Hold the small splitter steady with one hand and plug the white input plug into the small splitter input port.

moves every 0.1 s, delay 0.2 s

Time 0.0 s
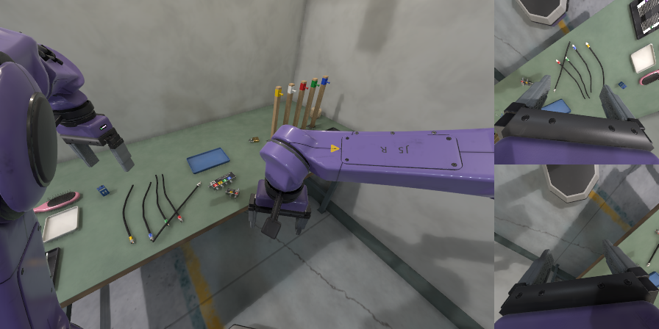C542 R513600308500600500401500516094e588531274 L407579339500600500401500516094e456512271

hold
Re503507505
Re507517511
Re511528518
Re512534521
R500500500e511537521 L500500500500500500460
R499501502500503500500e506532519 L501501502500497500460
R497501506499509500500e500523515 L503502504500492500476
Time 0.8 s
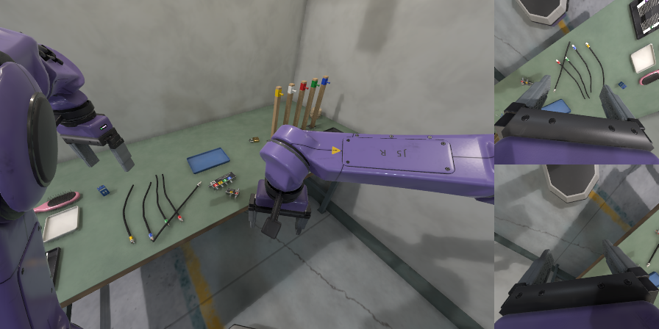C542 R513600308500600500401500516094e591540280 L407579339500600500401500516065e456512271

R493504514497519501500 L507506510500483500500
R488508522495530502500 L511512517500473500500
R484513530494541503500 L515519524500463500500
R481517535493549504500 L518525529500455500500e506513522
R480520539493554505500 L520529531500451500500e501511521
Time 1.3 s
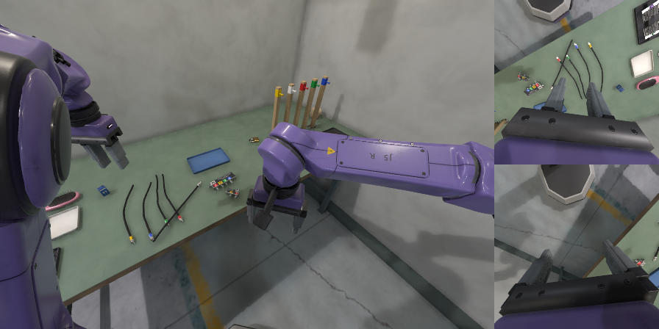C542 R510601313498600496408500540094e589547286 L410581343500600500400500494041e458514275

R479521540494557507500 L522532532500448500500e497510521
R478522541495558508500 L522533532501448500500e494510521
R478522541496559509500 L522534532501447500500e493510522
R478523541498559509500 L522535532501447500500e493512523
R478523541499559510500 L521535532501447500500e493513524
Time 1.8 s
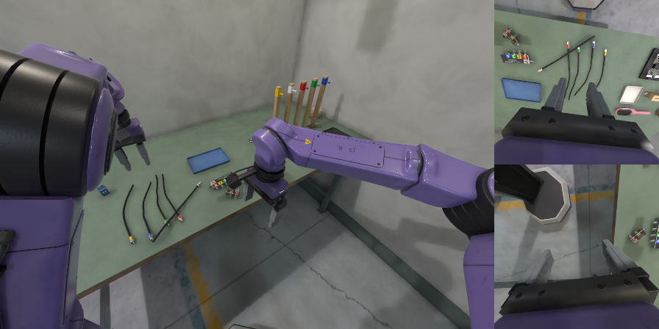C542 R503608326488599493451500587094e584556292 L417592354500600500420499440041e457518283

R478524541500558510500 L521536532501447500500e493515525
R479524541502558510500 L521536531501447500500e496518526
R479524541503558510500 L521537531501447499500
R479525541505559509500 L521538531501447499500e501525528
R479525541506559509500 L521539531501447500500e502528528
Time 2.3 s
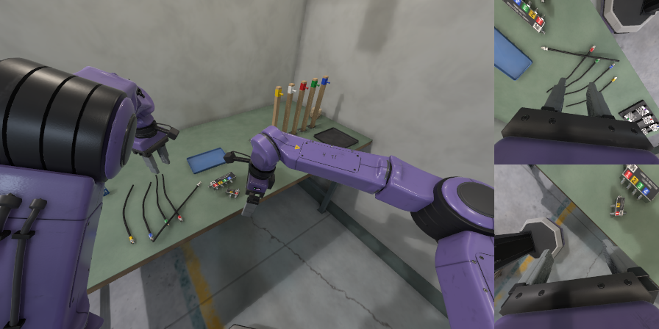C542 R494618343475596508531500595094e580566296 L426606367499600500483500401041e455524293

R479526540508559508500 L521540531500447500500
R480525540509558507500 L520541530500447500500
R480526539510558506500 L519541530501447500500
R481527538510557504500 L518542529501448500500
R482527535510557503500 L517543527501449500500
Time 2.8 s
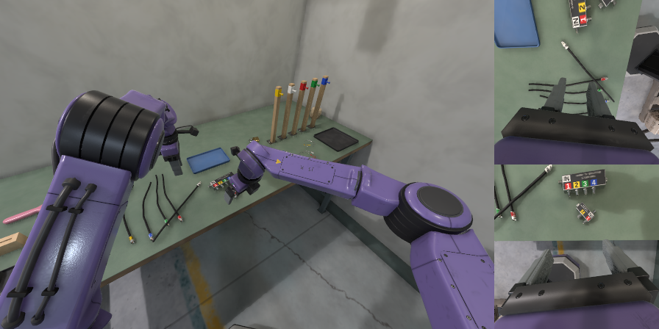C542 R487628358482593533588500548094e570572299 L433621378500600499549499413041e456536304

R485527531510552501500 L516542524501453500500
R488525525509546500500 L513541519501458500500
R491522517508535500500 L509536514501468500500
R495517509506524500500 L505529508500478500500
R498512504 L502521503
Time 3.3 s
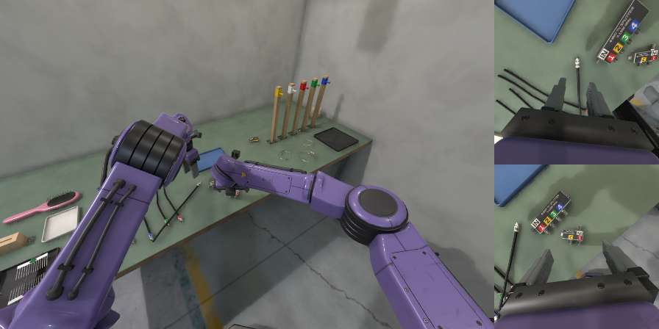C542 R481638369507588547599500485094e548577300 L439637387500600500589500455041e458550311

L501512501
R500504500501502499500 L501506500
L501502500501499500500
hold
hold
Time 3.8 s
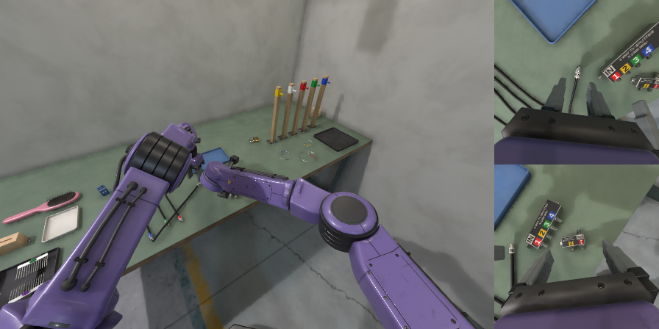C542 R481641370513587548596500473094e543579299 L439642388500600499593500464041e457554313

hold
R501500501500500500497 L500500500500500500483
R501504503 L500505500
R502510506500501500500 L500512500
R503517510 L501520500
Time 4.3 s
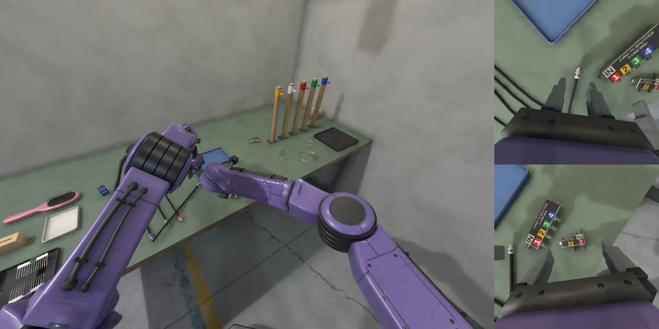C542 R481641370514586548596500473091e543579299 L439642388500600500594500465025e457554313

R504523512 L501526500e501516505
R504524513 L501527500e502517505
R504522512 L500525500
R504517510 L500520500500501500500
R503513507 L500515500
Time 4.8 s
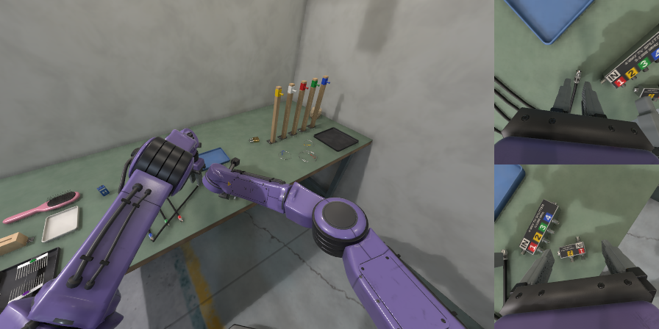C542 R482648374514587548596500472091e539584298 L440650388500600500594500465024e458559314

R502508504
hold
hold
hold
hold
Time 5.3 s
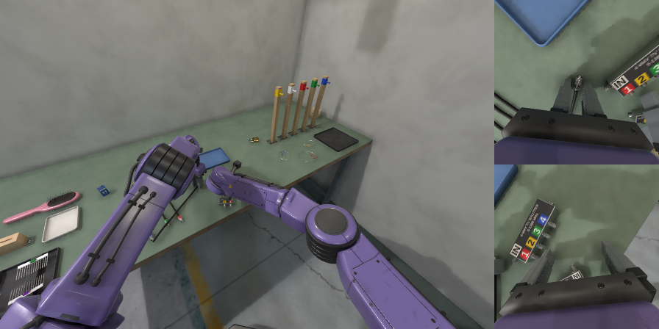C542 R483653376514587548596500472091e538587297 L440655388500600500593500464024e457561315

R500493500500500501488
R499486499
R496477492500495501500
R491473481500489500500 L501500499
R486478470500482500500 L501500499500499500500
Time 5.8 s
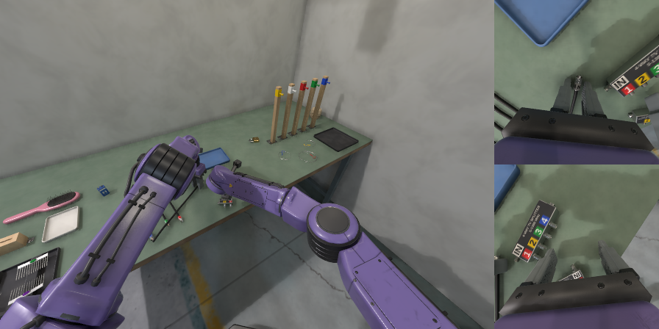C542 R482649376513587548597501474079e539585298 L440655388500600500593500464024e457561315

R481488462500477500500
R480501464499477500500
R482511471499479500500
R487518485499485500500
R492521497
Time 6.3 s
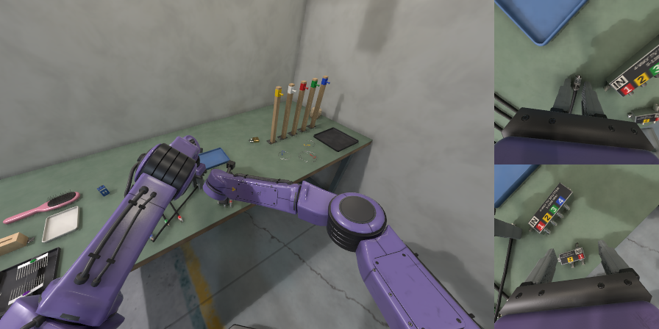C542 R476646364500587550600500500079e549580300 L440655388500600500594500465024e457561315

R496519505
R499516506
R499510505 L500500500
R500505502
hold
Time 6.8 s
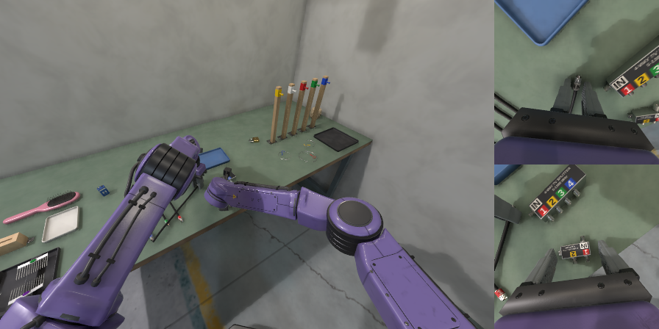C542 R474652365497587549600500506079e548584300 L440655388500600500594500465024e457561315

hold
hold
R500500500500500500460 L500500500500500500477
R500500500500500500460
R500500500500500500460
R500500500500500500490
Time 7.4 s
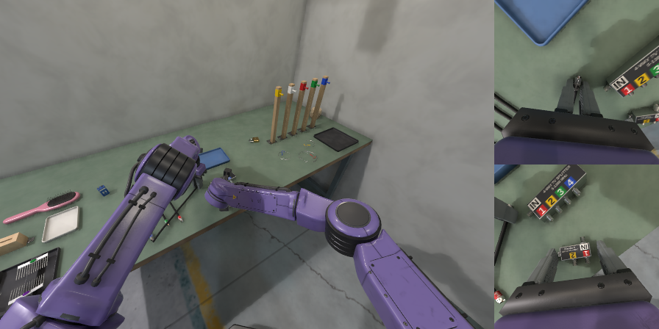C542 R474652365497587550600501506054e548585300 L440655388500600500594500465011e457561315

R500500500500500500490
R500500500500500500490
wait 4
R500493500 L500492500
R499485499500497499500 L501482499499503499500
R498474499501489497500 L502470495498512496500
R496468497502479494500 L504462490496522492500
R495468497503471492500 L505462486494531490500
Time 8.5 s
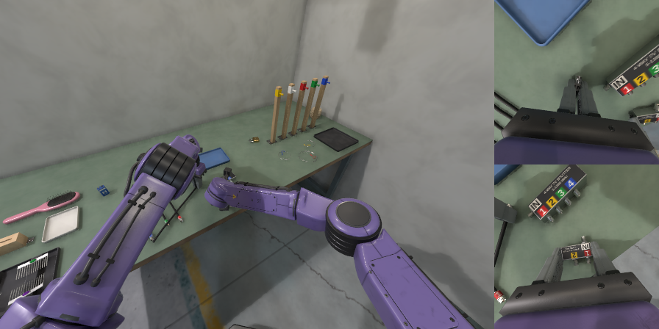C542 R474650365497587549600500507054e549583300 L440652388500600500593499464011e457559314

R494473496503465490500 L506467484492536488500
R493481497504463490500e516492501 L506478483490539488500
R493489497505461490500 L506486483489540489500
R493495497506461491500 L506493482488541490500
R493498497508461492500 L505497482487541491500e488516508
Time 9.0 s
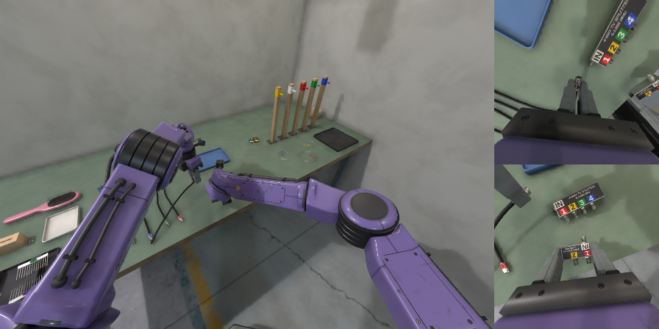C542 R472640364485586549587487548054e554577300 L442640382512598487567482428011e451552314

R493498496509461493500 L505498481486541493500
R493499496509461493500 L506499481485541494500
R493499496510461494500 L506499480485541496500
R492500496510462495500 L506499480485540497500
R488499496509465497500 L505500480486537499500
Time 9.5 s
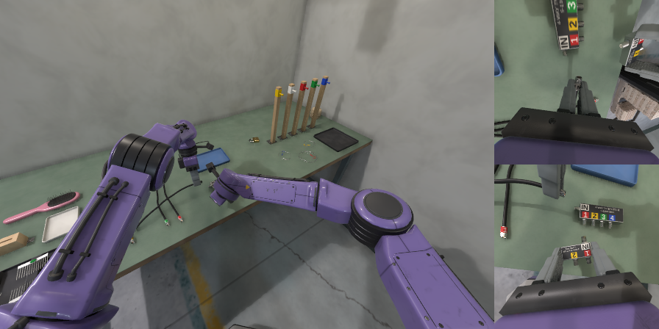C542 R470640363471583547555474579054e560578300 L444639376509594467525465410011e447558317

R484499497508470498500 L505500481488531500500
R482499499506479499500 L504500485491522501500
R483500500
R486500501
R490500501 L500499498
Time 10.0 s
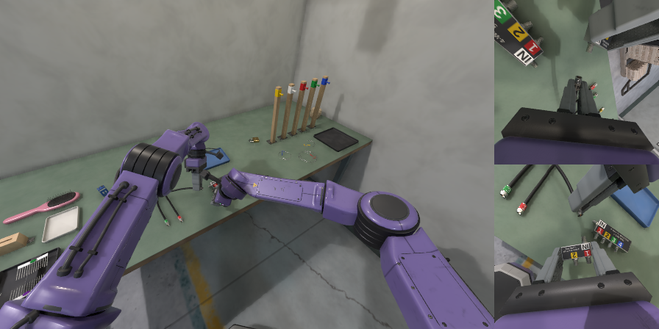C542 R464639362456580541520463591054e561580300 L446639369493587451487451414011e450562317

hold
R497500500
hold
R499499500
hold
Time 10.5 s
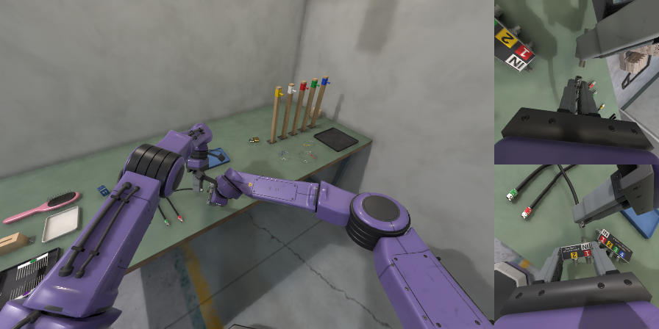C542 R461640362455579541517462591054e559581300 L446639369491586450484450415011e451562317

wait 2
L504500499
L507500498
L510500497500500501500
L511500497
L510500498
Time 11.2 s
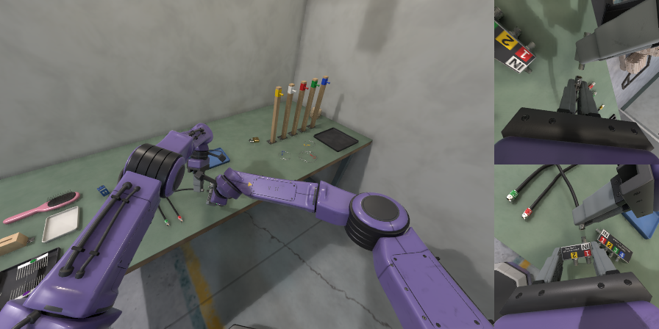C542 R461639362455579541517462591054e559581300 L448639368491586450484450415011e452562317

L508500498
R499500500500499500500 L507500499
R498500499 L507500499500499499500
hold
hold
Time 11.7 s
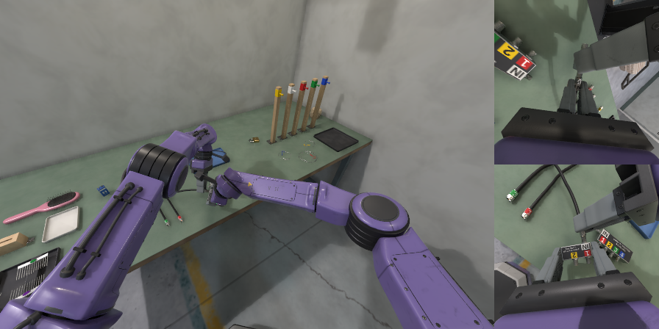C542 R461640362455579541517463591054e559581300 L450639368490586450485449415011e453562317

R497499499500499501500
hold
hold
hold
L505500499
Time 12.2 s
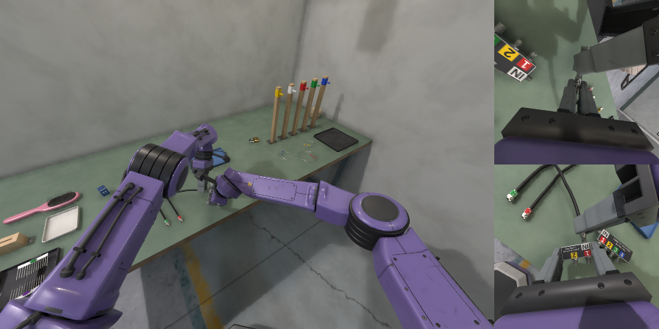C542 R461639362455580541517463591054e558581300 L451639368491586450485449415011e453562316

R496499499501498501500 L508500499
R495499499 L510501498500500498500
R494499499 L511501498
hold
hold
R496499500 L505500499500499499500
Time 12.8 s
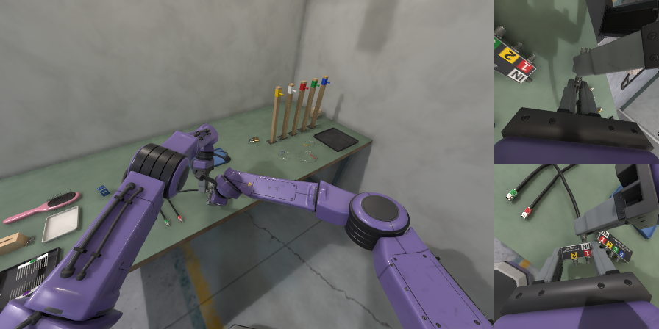C542 R461640362456580541517463591054e558580300 L452639367490586450485450415012e454562316

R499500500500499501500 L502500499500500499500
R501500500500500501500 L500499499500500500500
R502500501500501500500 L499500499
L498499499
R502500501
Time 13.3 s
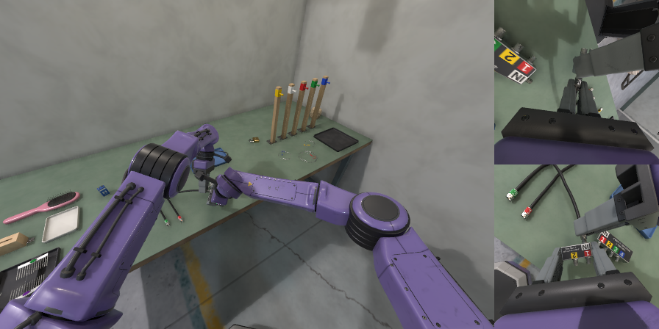C542 R461640362455580541517463591054e559580300 L452639367490586451485450415011e454561316

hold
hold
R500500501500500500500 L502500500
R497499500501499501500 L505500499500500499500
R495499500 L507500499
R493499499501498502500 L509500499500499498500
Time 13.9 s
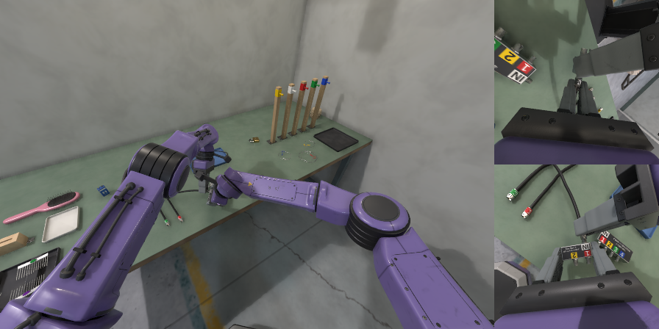C542 R462640362455580541517463591054e559580300 L452639367490586451485450415011e454561316

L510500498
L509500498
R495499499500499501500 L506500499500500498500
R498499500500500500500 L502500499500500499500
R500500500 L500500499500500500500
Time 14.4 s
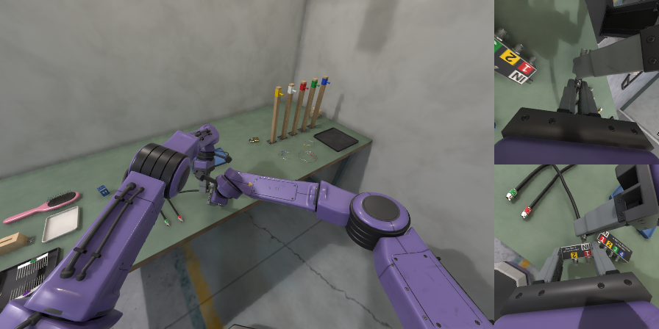C542 R462640362455580541517463591054e559580300 L453639367490587451486450415012e454561316

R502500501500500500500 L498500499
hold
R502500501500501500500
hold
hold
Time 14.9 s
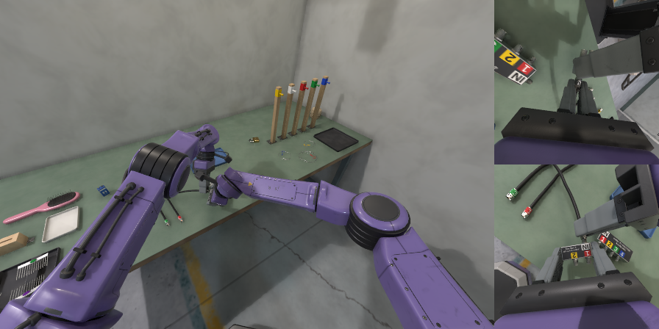C542 R462640362455580541517463591054e559580300 L453640367490587451486450415011e454561316

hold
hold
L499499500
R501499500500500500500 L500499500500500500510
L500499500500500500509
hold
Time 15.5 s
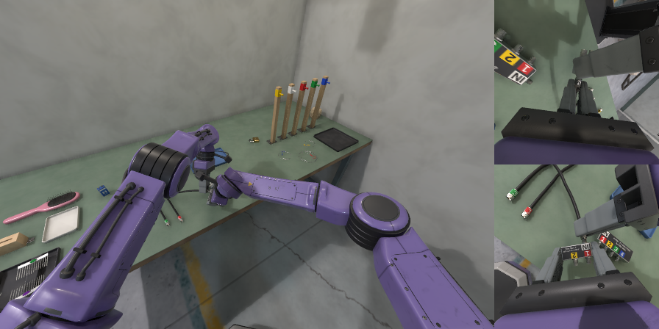C542 R462640362456580541517463591054e559580300 L453640367490587451485450415011e454561316

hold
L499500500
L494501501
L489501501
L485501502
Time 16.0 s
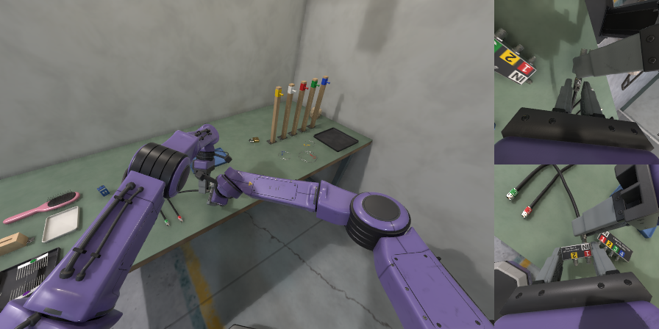C542 R462639362456580541517463591054e559580300 L452639367490587451485450415020e454561316

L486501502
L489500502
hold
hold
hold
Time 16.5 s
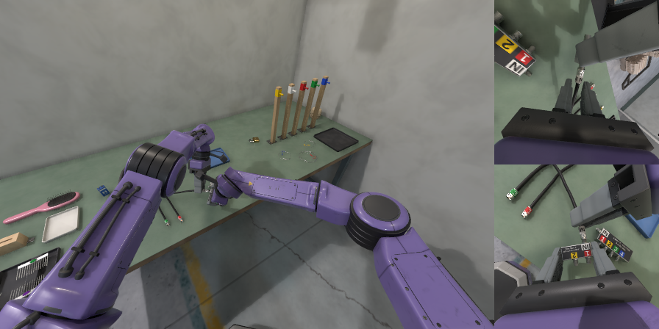C542 R462639362456580541517463591054e559580300 L448640368490587451485450415020e452561317

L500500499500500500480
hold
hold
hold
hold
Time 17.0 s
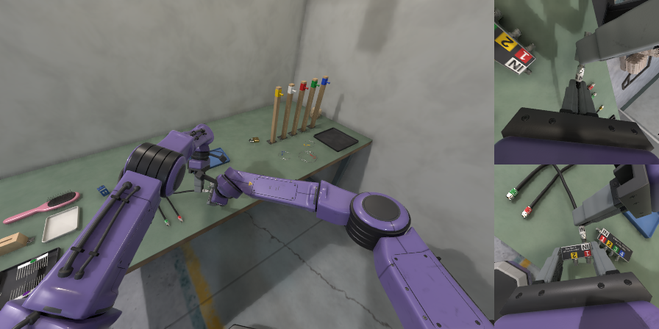C542 R462639362456580541517463591054e559580300 L447640368490587451485450415006e452561317

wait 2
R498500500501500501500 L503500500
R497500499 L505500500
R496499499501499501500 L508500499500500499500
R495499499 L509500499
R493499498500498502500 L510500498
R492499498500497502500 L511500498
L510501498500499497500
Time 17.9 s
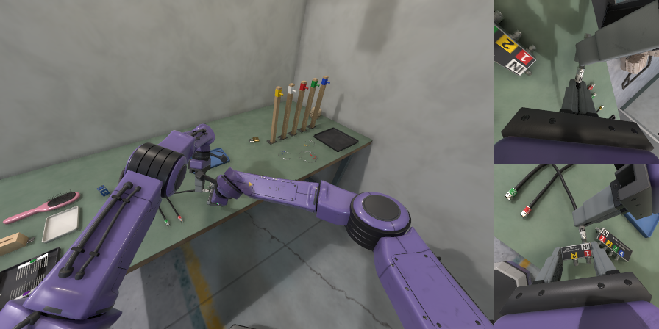C542 R462640362456580541518463591054e559580300 L448640368489587451486450415006e452561317

R492499499501497502500 L509501499
hold
hold
hold
hold
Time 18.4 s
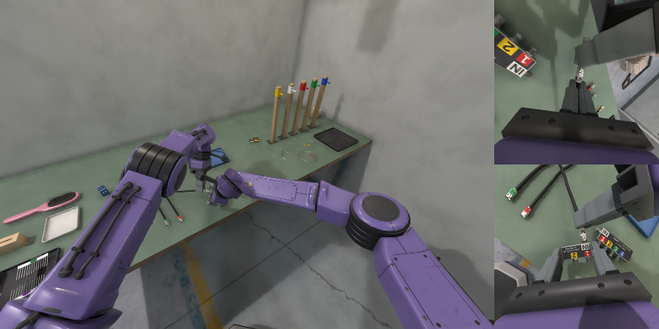C542 R462640362456580541517463591054e559580300 L449640368490587451485450414006e452561317

R496499499500499501500 L505500499499500499500
R499499499 L502500499
R501499499500500500500 L499500499500500500500
R502500500500500500500 L497500500500500501500
R502500500500501500500
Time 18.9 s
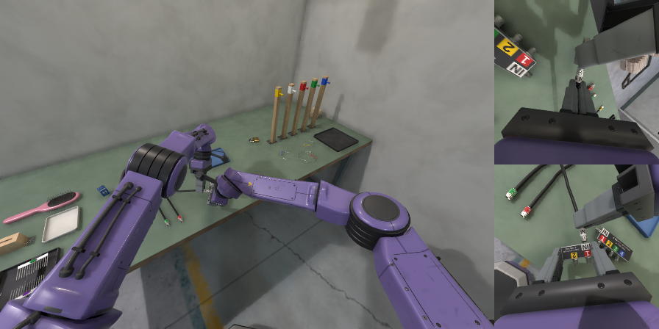C542 R462640362456580541517463591054e559580300 L449640368490586451485450415006e452562317

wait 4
R502500500
L498500499
R503500500
R503500500500501499500 L497499500
L497499500
hold
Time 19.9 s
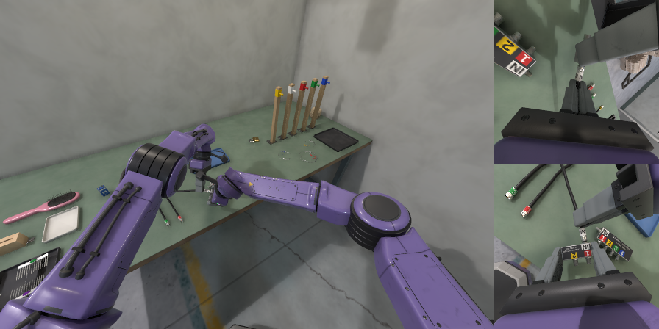C542 R462640362456580541517463591054e559580300 L448640368490587451485450415006e452561317

hold
L500500500500500500500
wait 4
L500500500500500500500
hold
hold
hold
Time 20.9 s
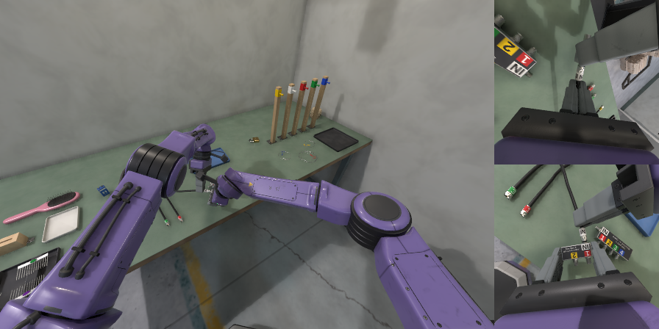C542 R463640362457580541518463591054e559580300 L449640368490587451485450415006e452562317

L499499500500500500520
hold
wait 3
L500500499
L500499500
L499493503500500501500
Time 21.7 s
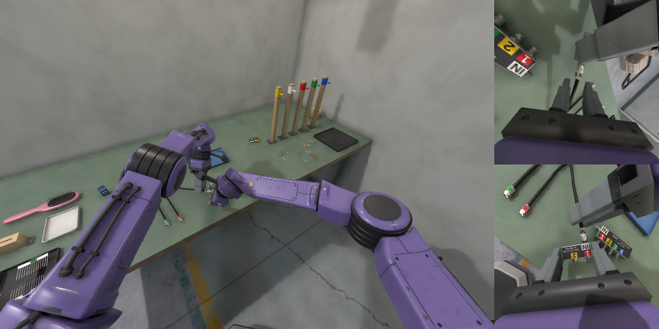C542 R463640362457580541518463591054e559580300 L449640368490587451485450415026e452562317

L496485507500500502500
R500500500497500501500 L489472512
R500502500493500502500 L480463515
R499507500487500503500 L465461512
R498513500481500504500 L452467506
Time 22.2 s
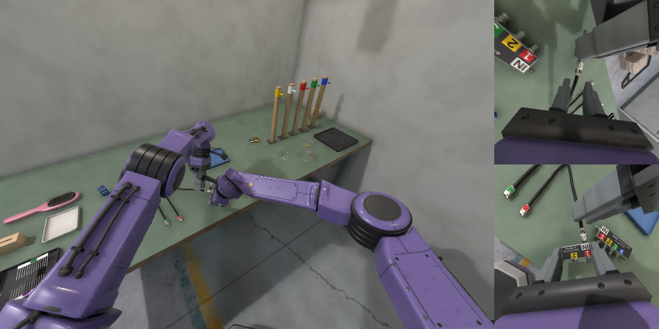C542 R463640362457581540518464591054e559580300 L447635370489586451486450415026e450562317

R498518500478499505500 L447474501
R498521499478499505500 L448479498
R498523499481499505500 L455484497
R498523499484499504500 L463487497
R499521499489500503500 L474491497
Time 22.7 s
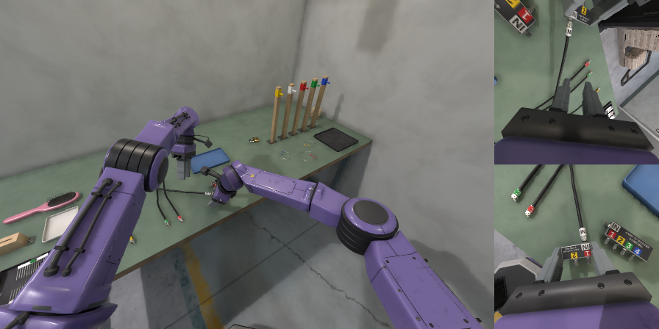C542 R462646362452586518519490598054e553587300 L429623372489587451486450415026e441557317

R499518499
R500512500497500501500 L493497499
hold
hold
hold
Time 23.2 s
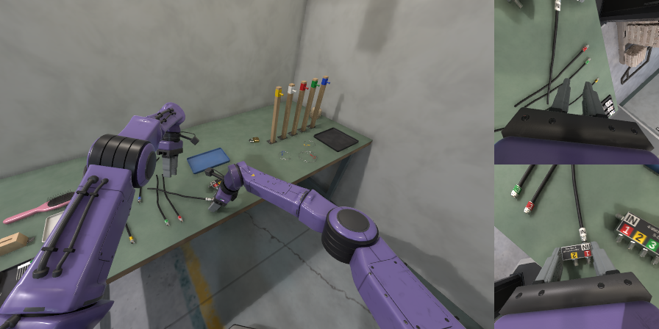C542 R462653362450586509518500598054e549591299 L422621372489586451486450415026e438556317

hold
R500501500500500500517 L500500500500500500540
L500500500500500500540
L500500500500500500534
hold
R500499499
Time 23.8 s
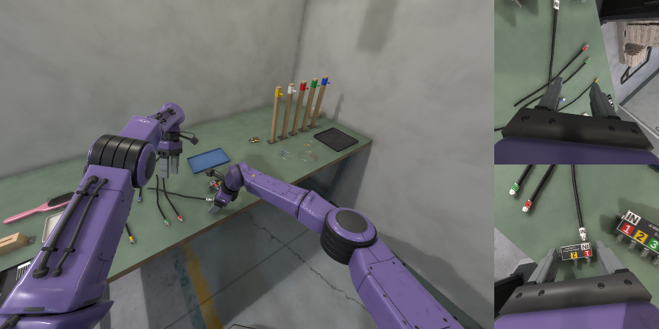C542 R462653362450586509518500598071e548592299 L422621372489586451486450415072e438556317

R501492499
R503481499
R508464499
R512450498
R516444497
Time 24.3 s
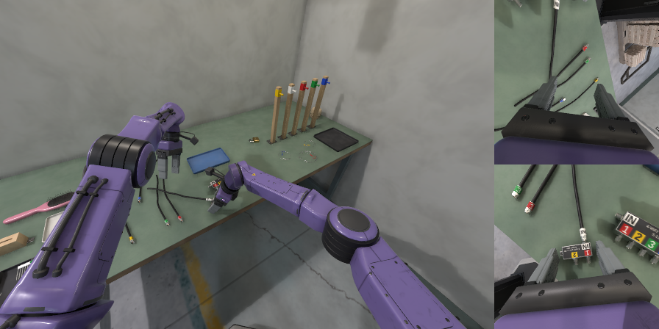C542 R463649362450586509518500598071e550589299 L422621372489586451486450415072e438556317

R516445497
R514454497
R511465498
R507478498
hold
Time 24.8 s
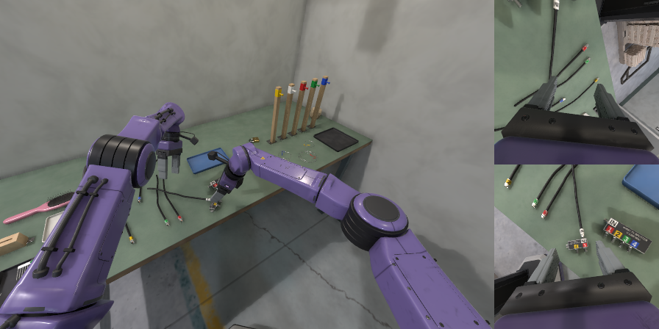C542 R468630361449586509518500598071e559580300 L422621372489586451486450415072e438556317

hold
hold
hold
L495500499502505498460
R500500500 L488501499504511496460
L475504498509521492461
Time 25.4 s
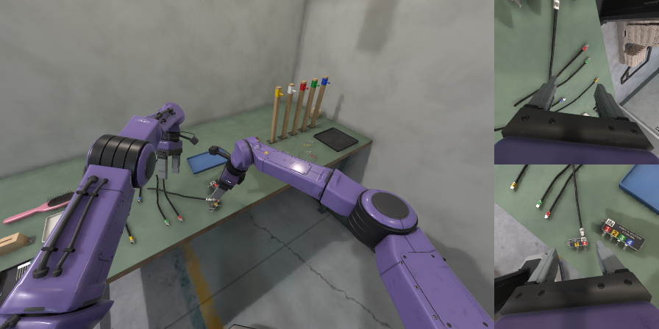C542 R469627361450586509518500598071e560578300 L422621372489586451486450415072e438556317

L463508498513530489500
L450516497516539485500
L442524496519546483500e479462480
L436533495520550483500
L435539496521550483500
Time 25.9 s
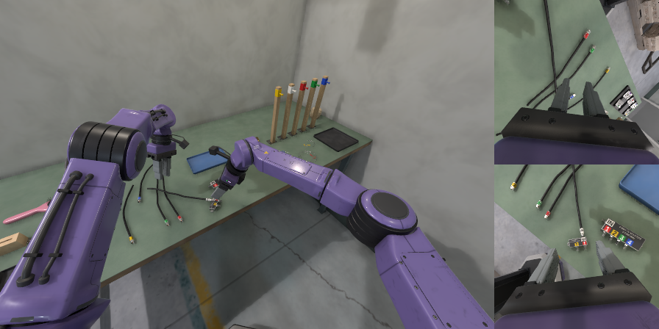C542 R469627361449586509518500598071e560578301 L409625371488594469449467421028e435544312

L437541496519546485500
L443542496516539487500
L455543496512528491500
L467543497508517494500
L481541499
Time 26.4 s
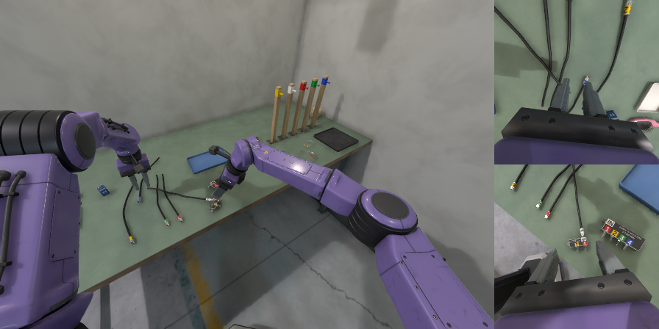C542 R469627361450586509518500598071e560578301 L386640369498600496410496457028e417540306

L490536500
L496530500
L499523500
L500514500
hold
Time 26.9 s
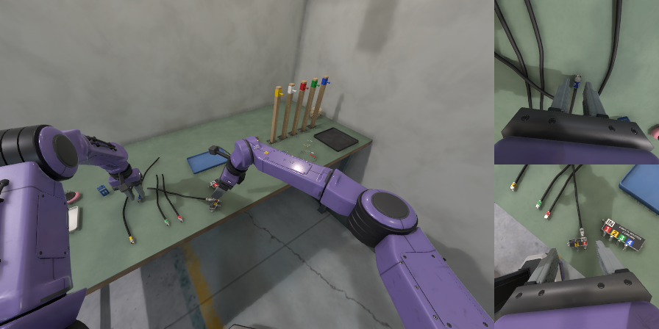C542 R469627361450586509518500598071e560578300 L381653369500600500407500464028e410547308

hold
hold
L500500499
hold
L500500499500500500472
hold
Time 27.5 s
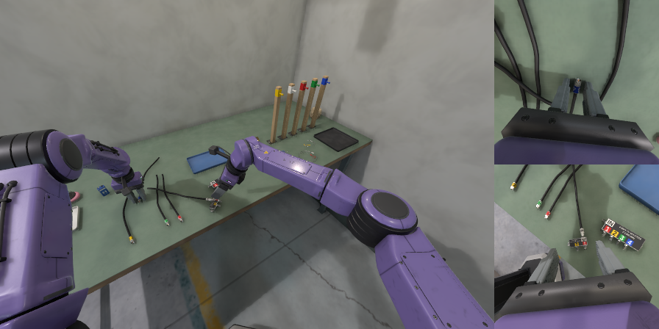C542 R469627361450586509518500598071e560578300 L381655369500600500407500464028e410548309

hold
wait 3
L503498496500499500500
L507496490500497500500
L514496480500495500500
L521496471500492500500
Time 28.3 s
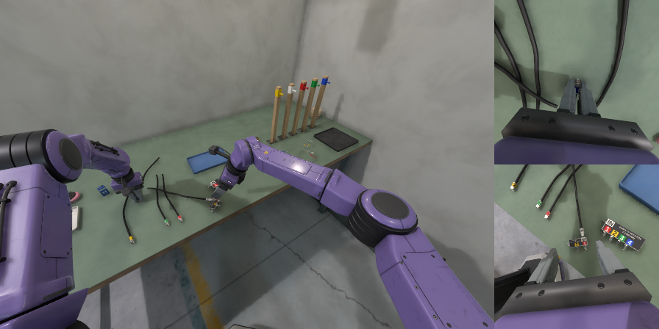C542 R469627361450586509518500598071e560578300 L382655368500600500407500464011e410547308

L527498463499490500500
L529498458499489500500
L531499455499489500500
L531499454499488500500
L532500454499488500500
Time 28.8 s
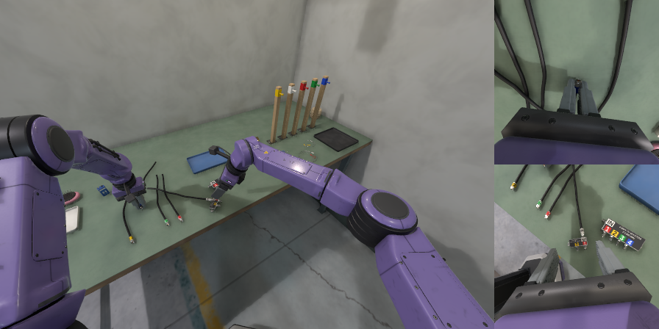C542 R469627361450586509518500598071e560578300 L390654357500600500411500454011e416537304

L532500454500488500500
L531500455500489500500
L530499456500490500500
L527499460499491500500
L524500465499493500500
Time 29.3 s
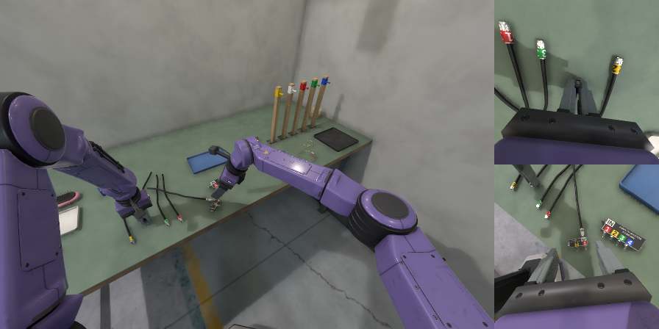C542 R469627361450586509518500598071e560578300 L403654339500600500420500440011e423528298

L519502473
L514503481
L508503488
L504501494
hold
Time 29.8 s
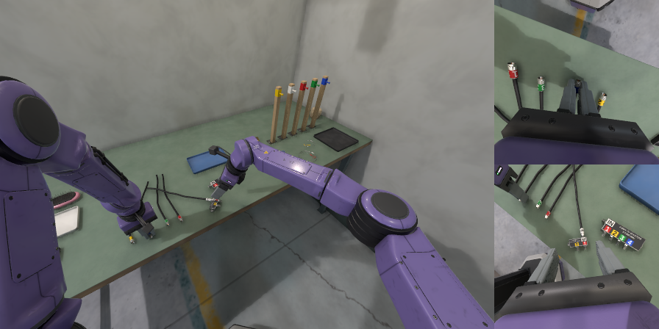C542 R469627361450586509518500598071e560578300 L410654329500600500424499435011e427524296

hold
L500500500500499500500
L500500500
hold
L500500500500500500519
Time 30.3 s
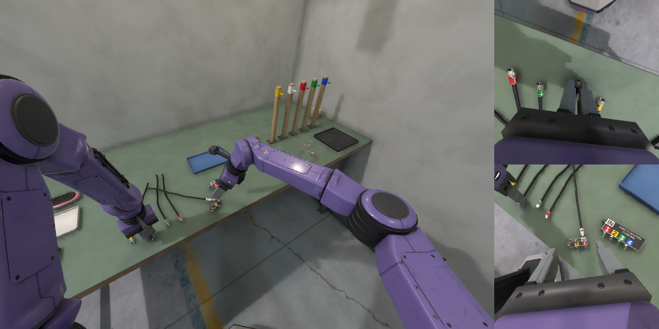C542 R469627361450586509518500598071e560578300 L410654328500600500424499435011e427524295

hold
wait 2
L500498500
L500492500
L500483500500500500540
L500467500500500500540
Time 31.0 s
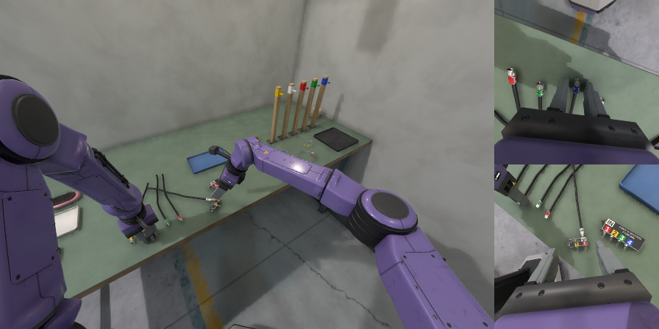C542 R469627361450586509518500598071e560578300 L410654328500600499424499435030e427524295

L500451500500500500530
L500436503
L499427506
L498423510
L497424512
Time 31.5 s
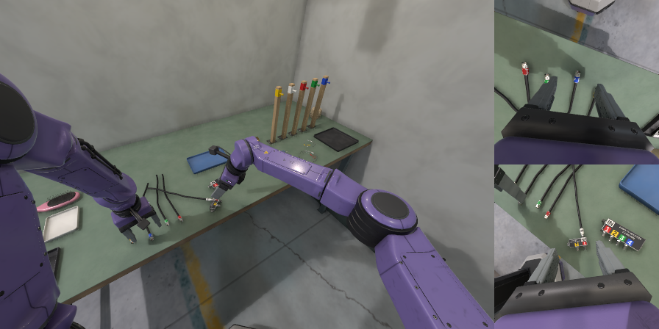C542 R469627361450586509518500598071e560578300 L410637329500600500424500435071e432515283

L496431513
L496441512e515491477
L497455510e515495487
L498467508e515498494
L500480505e511499498
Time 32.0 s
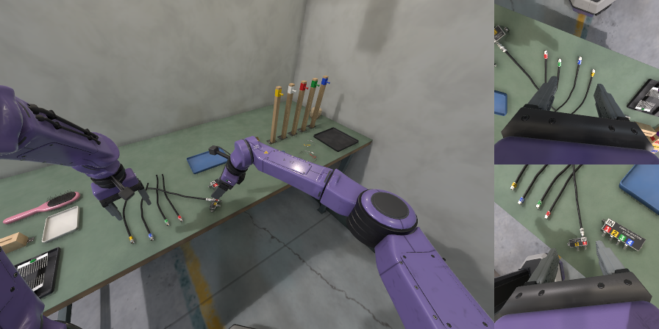C542 R469627361450586509518500598071e560578301 L409612333500600500424500435071e438509271

hold
L500496501
hold
hold
hold
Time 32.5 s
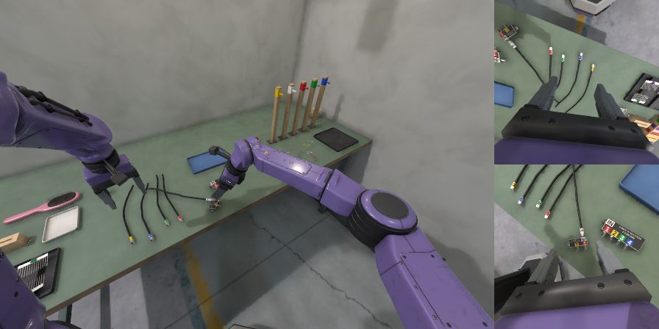C542 R469627361450586509518500598071e560578300 L409607334500600500424500435071e441509270

hold
hold
hold
hold
hold
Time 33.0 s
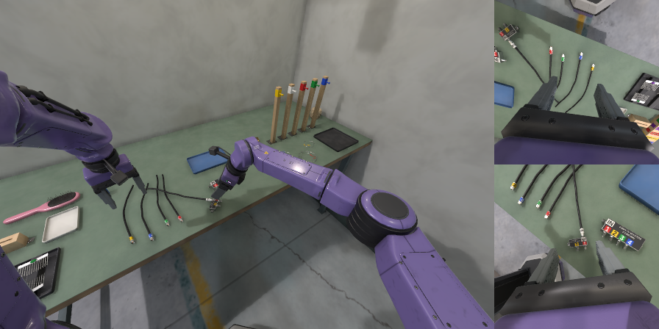C542 R469627361450586509518500598071e560578300 L409607335500600500424500435071e441509270

hold
hold
hold
hold
hold
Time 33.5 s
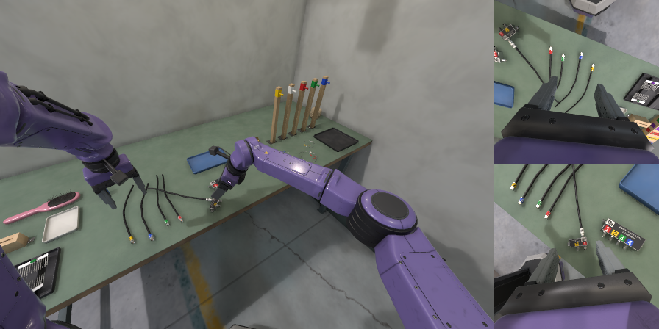C542 R469627361450586509518500598071e560578300 L409607335500600500424500435071e441509270

done
